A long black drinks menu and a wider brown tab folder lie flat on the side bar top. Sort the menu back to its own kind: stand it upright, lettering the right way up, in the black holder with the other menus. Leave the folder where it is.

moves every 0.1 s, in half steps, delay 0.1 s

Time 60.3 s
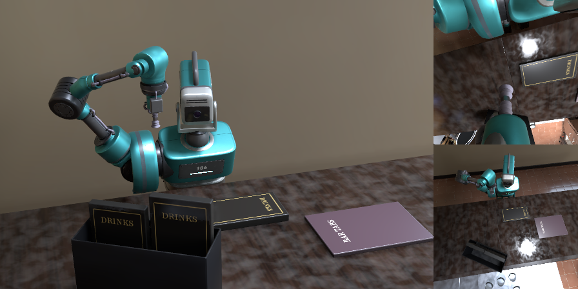C525 R460691703500600499597501525040e399677721

hold
R500492503
R498476507497500500500e499478508
R497458510e497458515
R498448507497500500500e497446520
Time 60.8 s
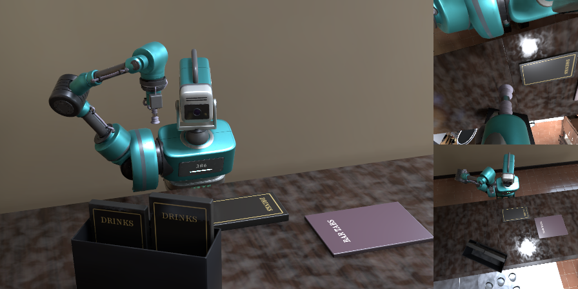C525 R459687704500600498597501526040e399675722

R500452500e501448517
R500460497e502450516
R504478492503500500500e501456512
R505496486e503476500
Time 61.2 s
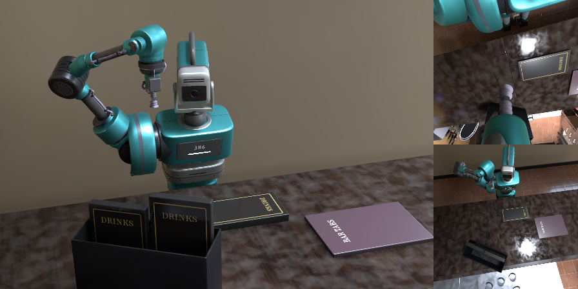C525 R459677705500600497597501526040e399663726

R503506488503500500500e504496495
hold
hold
hold
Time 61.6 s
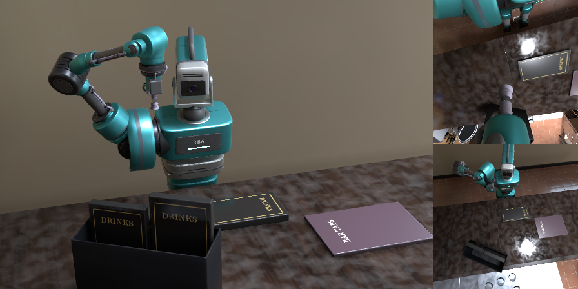C525 R460677702499600500597501526040e400661726

hold
R497498500500502500500
R489498498499506498500
R479498496496510495500
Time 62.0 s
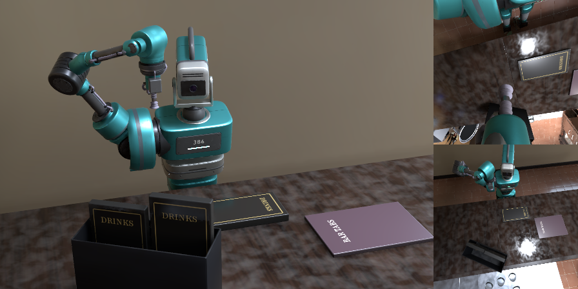C525 R459677703500600499597501524040e400661726

R471496492496516491500e473508521
R463496491493522488500e466512531
R453498491492526486500e457520533
R444502490494530482500e450528533
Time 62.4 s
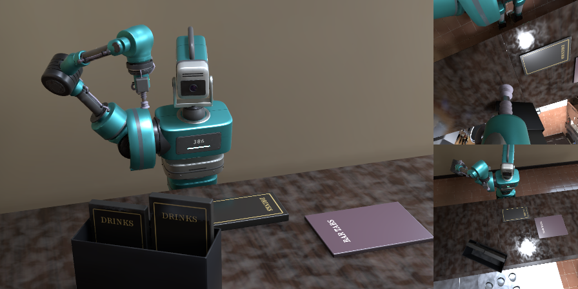C525 R452677701507600495599494511040e394663731

R436504489494534479500e445536537
R432510487496536475500e442546536
R432516487497536472500e441556532
R432522487499534468500e442566529
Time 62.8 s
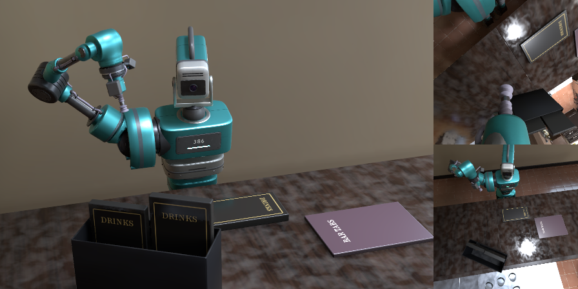C525 R438678698522597487596476486040e382671738

R438532485502532466500e444576522
R447540483503528465500e448584512
R463544481506524465500e456588498
R480548477509520466500e465590484
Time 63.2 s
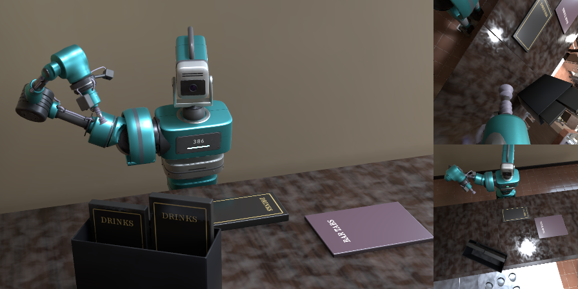C525 R425686694544588481580453464040e370688743

R501550474510514464500e475592471
R521548474512506466500e486586458
R540546477513500470500e498580444
R562536483515492473500e508564431
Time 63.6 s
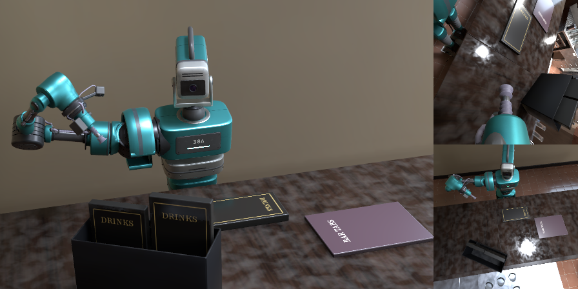C525 R427697689564575484562437454040e364708736

R584528491518482474500e520554417
R597516502517476477500e530538417
R605508513515472483500e540520414
R606504527514470492500e547504416
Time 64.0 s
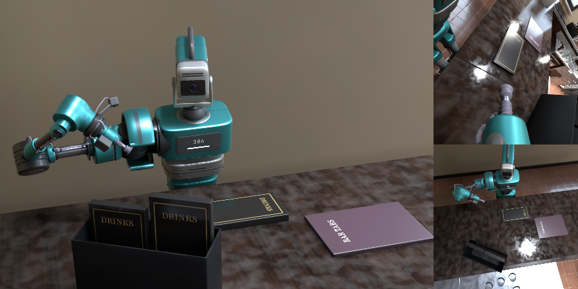C525 R446702688577563503557432454040e368721719

R604504537513472497500e550490424
R598506543512474503500e552474433
R589508550510476507500e552468440
R579510551507480512500e552460450
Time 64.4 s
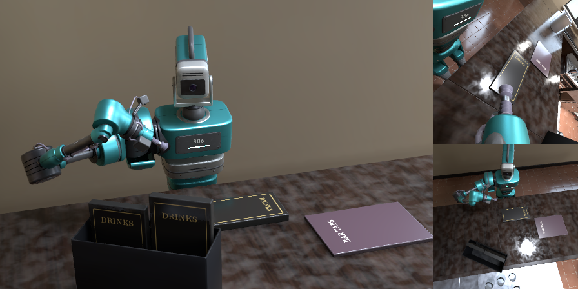C525 R469703696574562526566437460040e379718702

R569514551505482516500e550452460
R556518548503486518500e545450470
R546522543503490518500e541454478
R536518538501492514500e536458485
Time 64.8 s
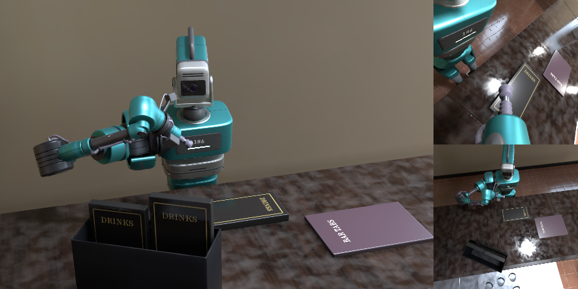C525 R483707707562569537578447467040e391708692

R529518531498494514500e533462490
R521518524500496513500e525470493
R515514519500498510500e519474498
R508512511500500507500e512484499
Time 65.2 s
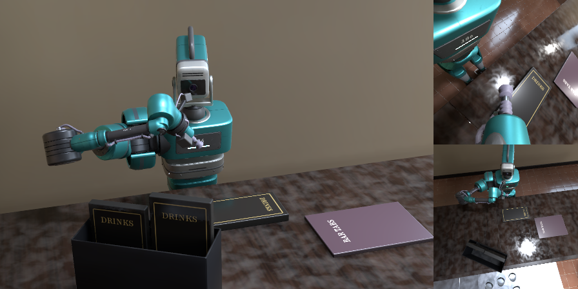C525 R489711714553576539585456471040e398700690

R505504506498500504500
hold
hold
hold
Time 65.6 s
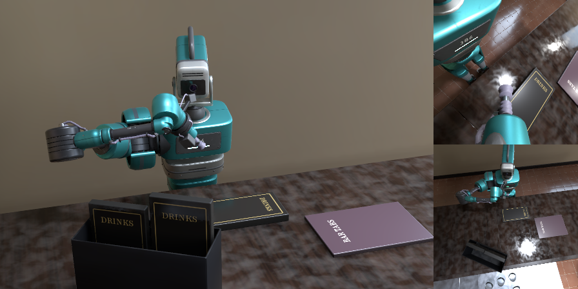C525 R490712715550577538586458471040e400697690

R514502492498502504500
R533506485496506511500
R559512475491510517500
R576516467485512524500
R585518463485514527500e607446491
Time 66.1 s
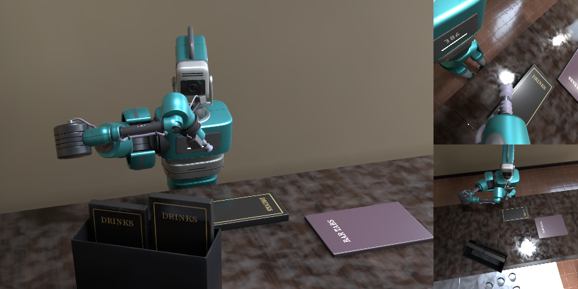C525 R497713712546582534588464469040e409693687

R588522460483516528500e612446502
R589526462483516528500
R589528462483516528500
R585534463483516528500
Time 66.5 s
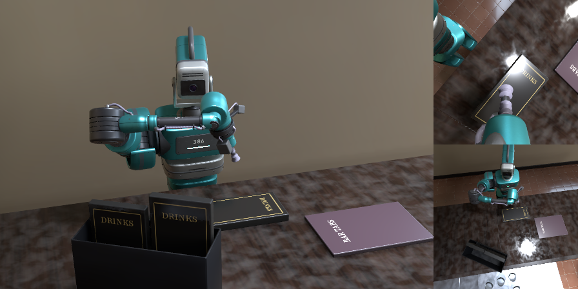C525 R516718703530593520590479462040e433682686

R579538465483514528500
R571540468485514527500
R562540473485514524500
R544532482489510518500
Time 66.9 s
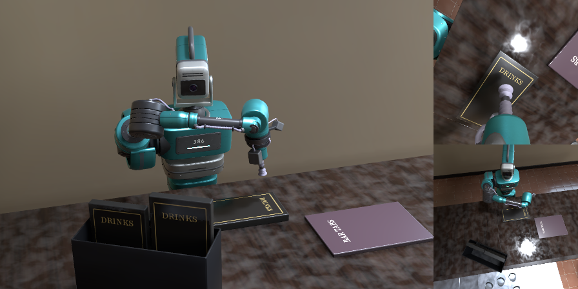C525 R534726696510599507589494454040e459681691

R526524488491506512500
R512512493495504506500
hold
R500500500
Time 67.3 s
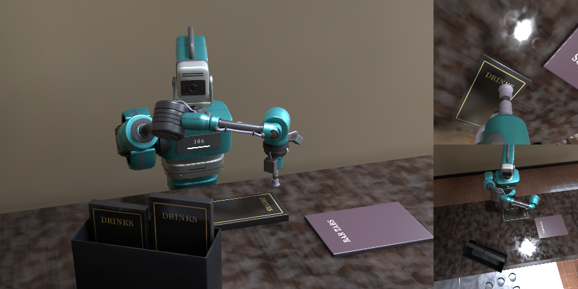C525 R540731693500600500586500449040e470684695

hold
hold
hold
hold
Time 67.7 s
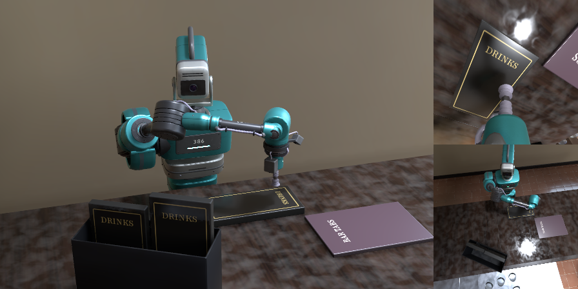C525 R540731693500600500586500449040e470684695

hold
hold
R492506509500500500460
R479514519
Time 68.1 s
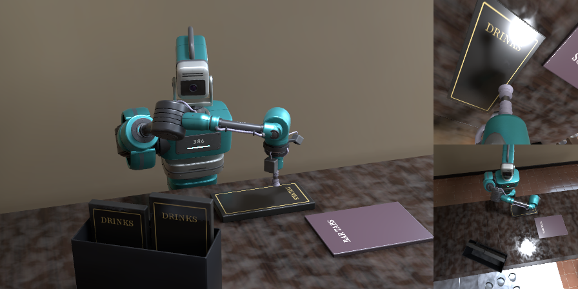C525 R540731693500600500586500449040e470684695

R466524528500498500500e470486493
R463536534
R471544527
R482546516
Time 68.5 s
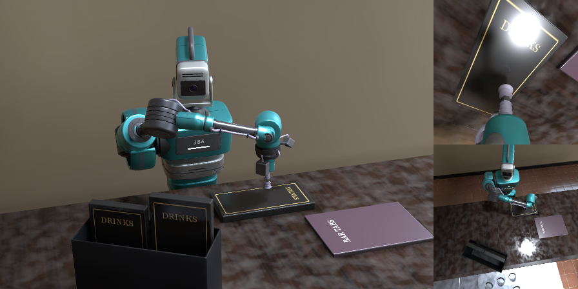C525 R534737698500600500587500450000e465682693

R492540506
R498526501
R500520500
R500516500
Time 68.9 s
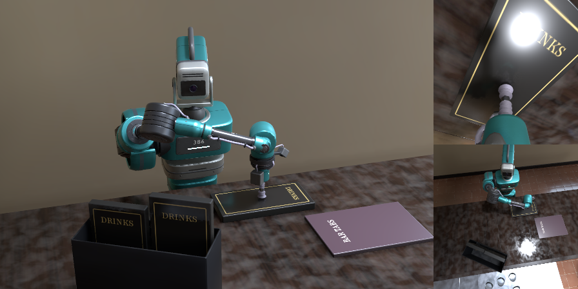C525 R532745700500600500587500450000e464684691

R500510500
hold
hold
R489494498
R474480492
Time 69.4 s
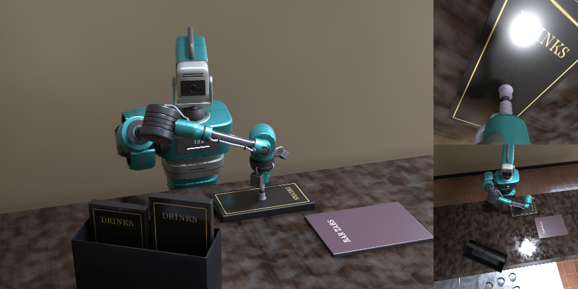C525 R532746700500600500587500450000e464685691

R448478484
R431490482e433484488
R443506485e447494490
R468516491e472500493
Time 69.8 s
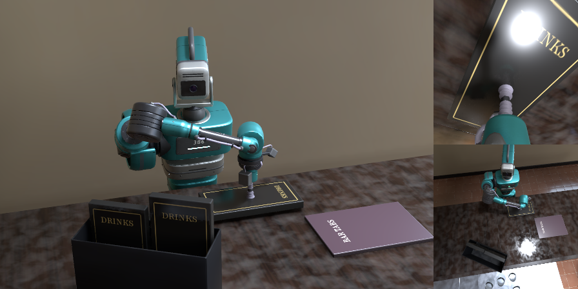C525 R521744698500600500587500450000e454682689

R489512496
R497506500
hold
hold
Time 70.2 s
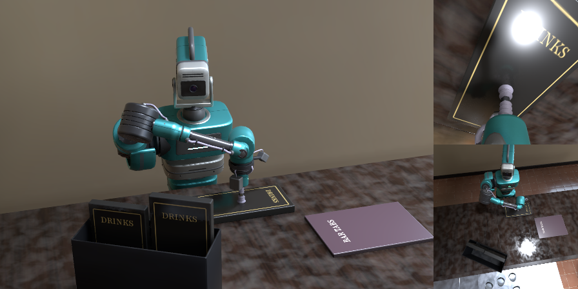C525 R517746697500600500587500450000e450682688

R500500500500500500530
hold
hold
hold
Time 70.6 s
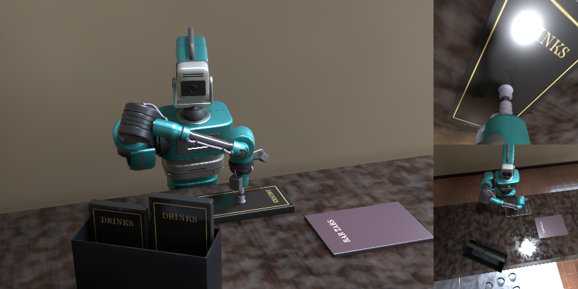C525 R517746697500600500587500450040e450682688

hold
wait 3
R504494502
R512478503
R530468507
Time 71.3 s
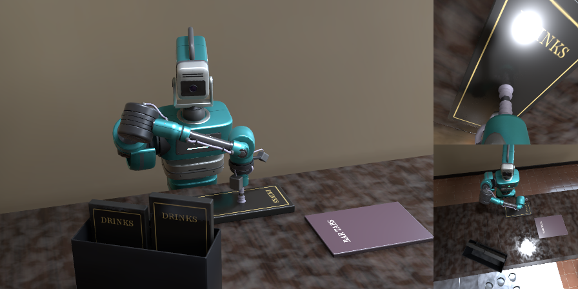C525 R517746697500600500587500450040e450682688

R555466516
R574476521
R585488523
R583504522502500499460e577512529
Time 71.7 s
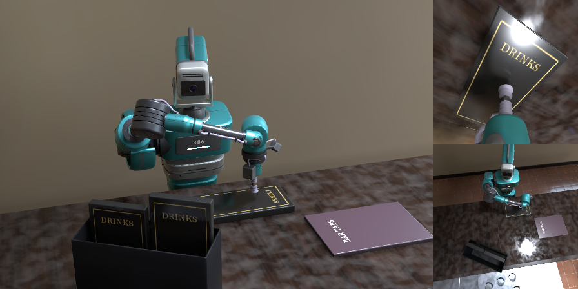C525 R528739700500600500587500450040e460681691

R574518521e568520526
R555526516499500498500
R528528507
R508528501
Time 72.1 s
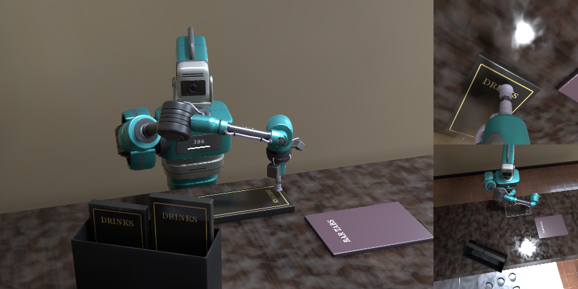C525 R544742704500600500587500450000e475685697

R500522500
R500516500
R500508500
hold
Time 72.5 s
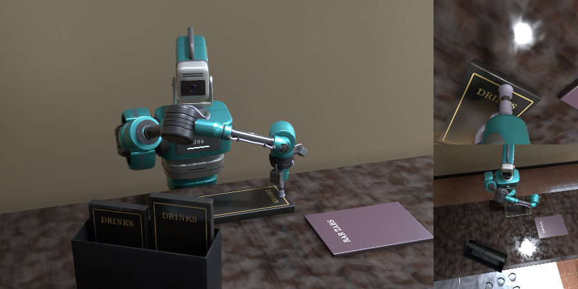C525 R545746704500600500587500450000e477688696

hold
R500500500500500497500
R498490501502500493500
R497476500504500489500
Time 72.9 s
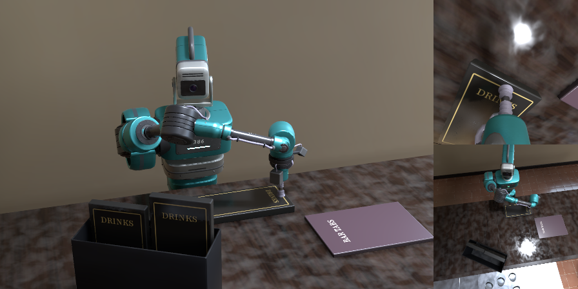C525 R545746704501600500587499450000e476688696

R493462498505500484500
R489444496506500478500
R484430495508500471500
R478426494509500468500
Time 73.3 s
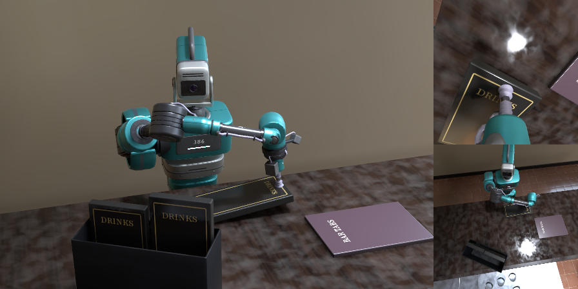C525 R544736704516599504586488450000e469685693

R474426492510500467500e421486479
R468428491510500467500e417492480
R464432490510500467500e414498483
R460438488510500467500
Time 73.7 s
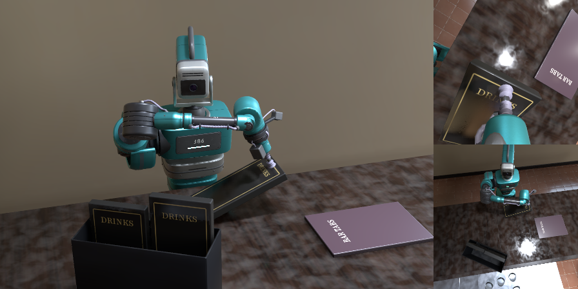C525 R537720702541591511580470448000e451682689

R456438488510500467500
R452442486510500467500
R449444486510500467500
R445448484510500467500
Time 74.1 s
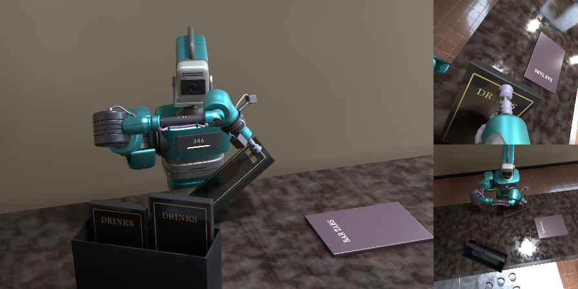C525 R527707699563576517570454445000e432685685

R442454484510500467500
R439458483510500467500
R437460483510500467500
R435460481510500467500e424550513
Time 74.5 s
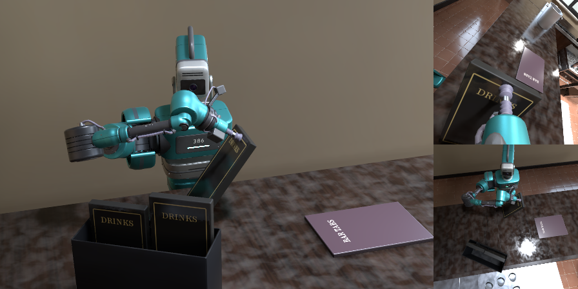C525 R514696696580556521556441442000e414695684

R433458481510500467500e429548519
R434454483509500468500
R439450483507500472500
R455460487507498480500
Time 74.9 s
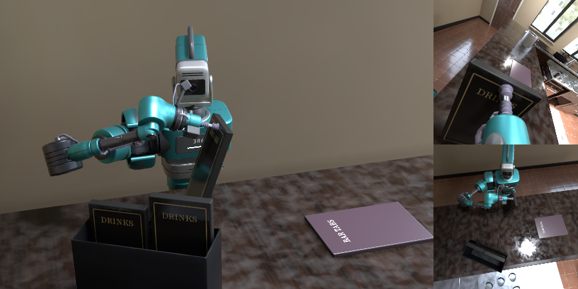C525 R499687692591533524540433437000e398706688

R471472492505498486500
R486484495502500493500
R494494499
hold
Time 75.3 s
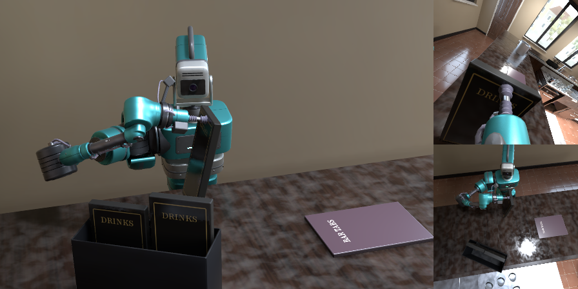C525 R494682690594523526535432436000e393710690

hold
R493488490499508498500
R481476479500516497500
R467460470500524497500
R457450460501530494500
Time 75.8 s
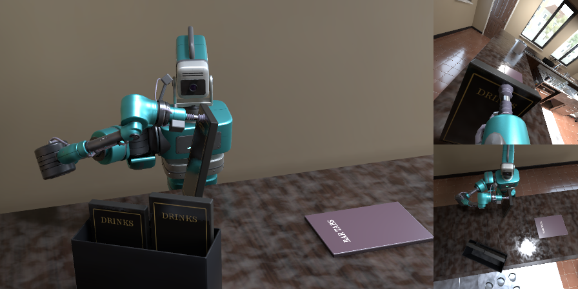C525 R492679688595522520530431434000e391709692

R451444452501536494500
R448442449501538494500
R447442450500538493500
R445442451498538491500e481476527
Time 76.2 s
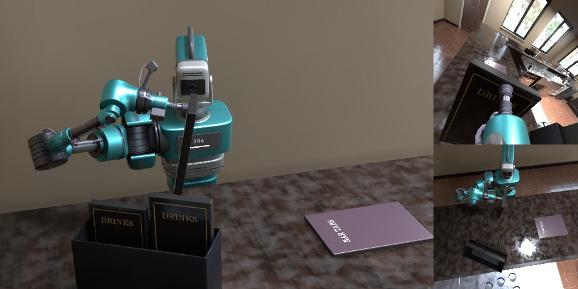C525 R481667678598519495509431428000e386705698

R444442450497538492500e482474529
R446444448498536494500
R444444447498536491500
R446446446497538492500
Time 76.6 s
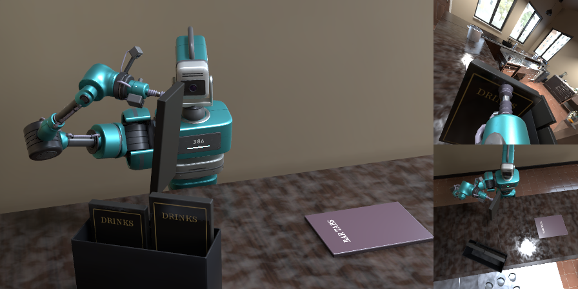C525 R469655667594513467485430430000e382700703

R446446446497538492500
R449446446496538491500
R452448444494538492500
R454452442492538493500
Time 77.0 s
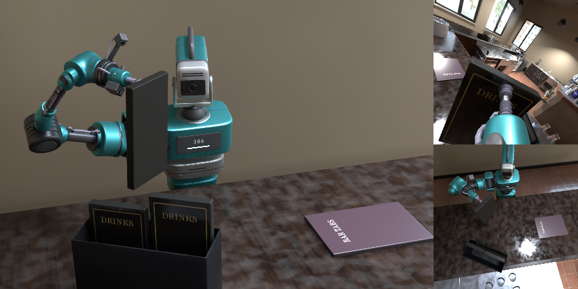C525 R457643655581506442462430440000e383695706

R458454442492536493500
R461456439491536492500
R464460437491538492500
R467462434491538494500e526464501
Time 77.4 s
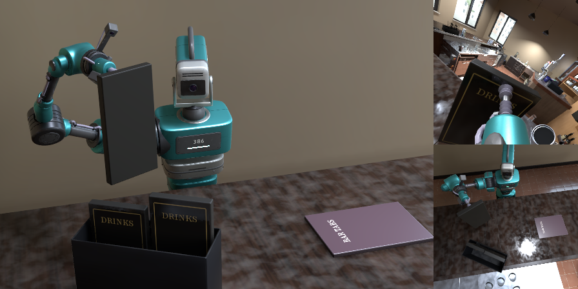C525 R447633642562498422444429457000e386689706

R475466431491536494500
R481470429489536496500
R487476424489536496500
R495484421489536496500
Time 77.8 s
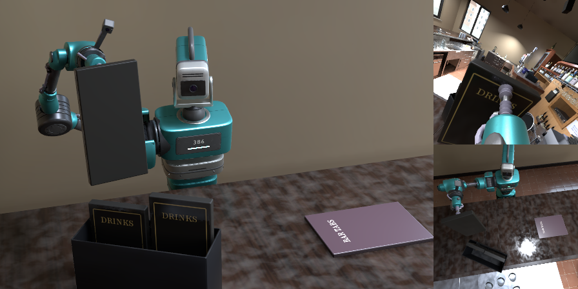C525 R440625626538489408432430480000e392682705

R502494418489538498500
R511502416489538498500
R521512416490536500500
R528520421493534500500
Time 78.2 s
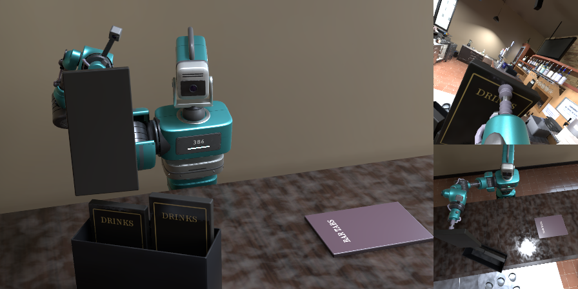C525 R439623609511481402428431505000e406675700

R525522441496526501500
R522518463497518500500
R514510482
hold
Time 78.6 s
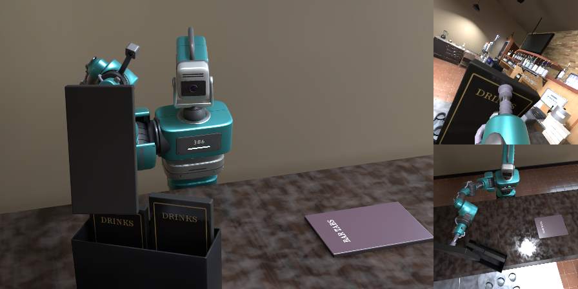C525 R444627595491477403430432522000e422673695

hold
R501500502498500501500
hold
hold
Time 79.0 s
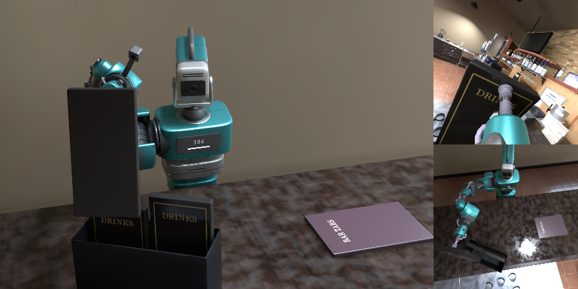C525 R445628594490477403431432523000e424673694

R505510504504504499500
R508522504509508498500
R508538491512512499500
R507556477516516498500
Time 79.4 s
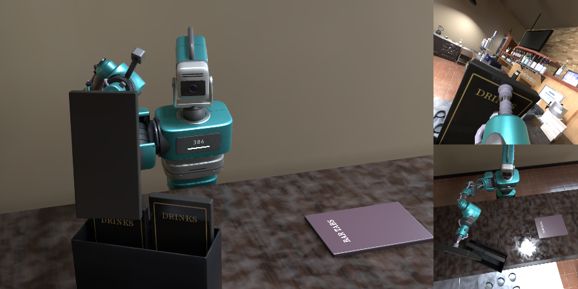C525 R445630595487480403431431523000e424673695

R504570469518518497500
R503574470516516498500
R501578479512512499500
R502582489507506500500
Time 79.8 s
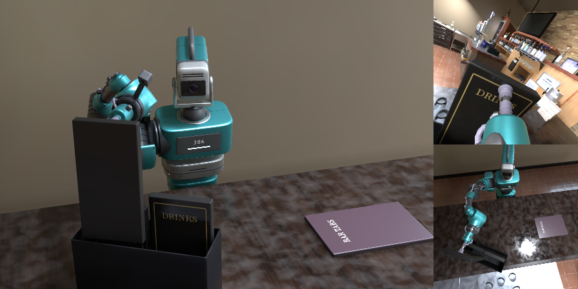C525 R446643590477491403433430523000e429676691

R499584498504504499500e467510500
R501584504
R503582508
R503586508
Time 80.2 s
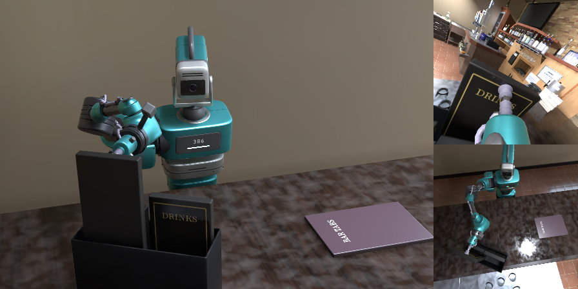C525 R447663588472496404433429523000e423679690

R502578509
R500570507
R501554504
R500538500
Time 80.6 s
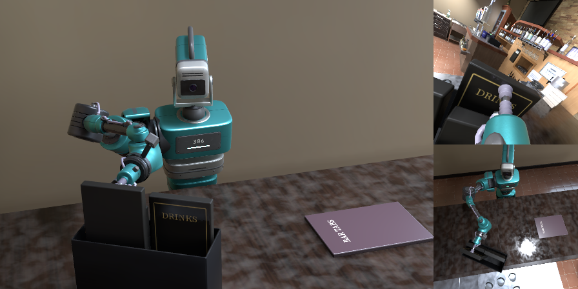C525 R447681590472496404433429522000e417683689

R500524500
R500516500
R500508500
hold
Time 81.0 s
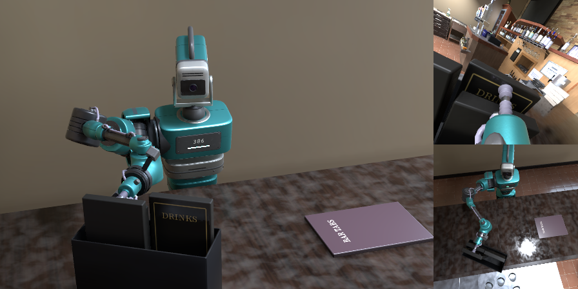C525 R447687590472496404433429522000e416685688

hold
hold
R500504500500500500530
hold
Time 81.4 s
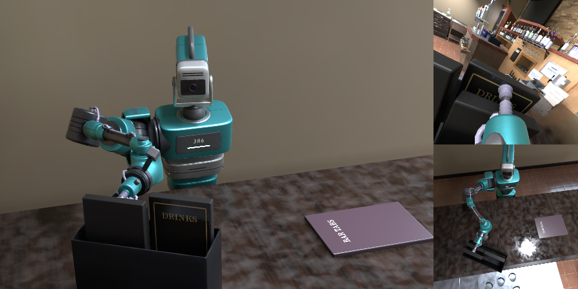C525 R447687590472496404433429522000e416685688

hold
hold
hold
hold
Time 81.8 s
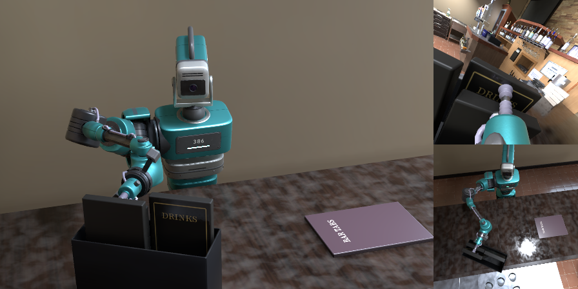C525 R447688590472496404433429522040e416685688

R500500500
hold
R502496506
R504486515
R507468530
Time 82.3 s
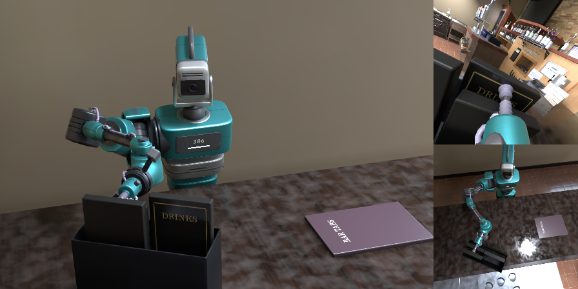C525 R448687590472496404433429522040e415685688

R512450542
R514442555e489464528
R517448562e487464533
R515460556
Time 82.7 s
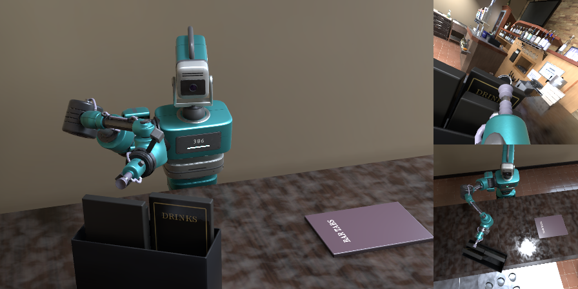C525 R450678599472496404433429522040e413679693

R510476543
R507484525
hold
R501498502
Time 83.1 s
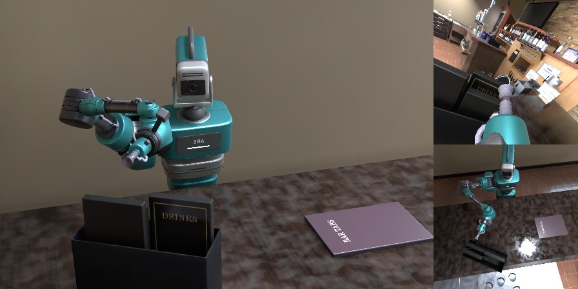C525 R452672609472496404433429522040e411675697

hold
hold
hold
hold
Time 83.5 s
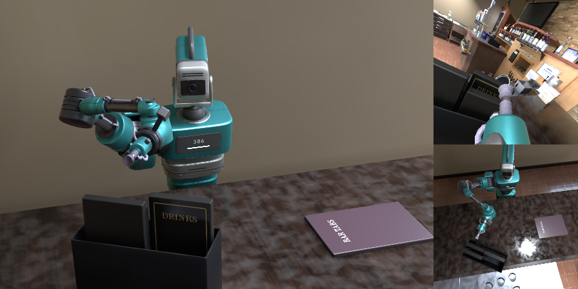C525 R452671609472496404433429522040e411675697

hold
hold
hold
hold
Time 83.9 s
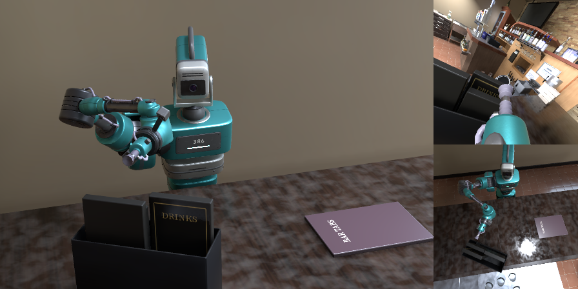C525 R452671609472496404433429522040e411675697

hold
hold
hold
hold
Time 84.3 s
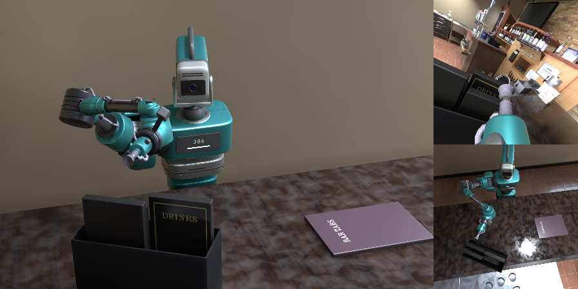C525 R452671609472496404433429522040e411675697

done
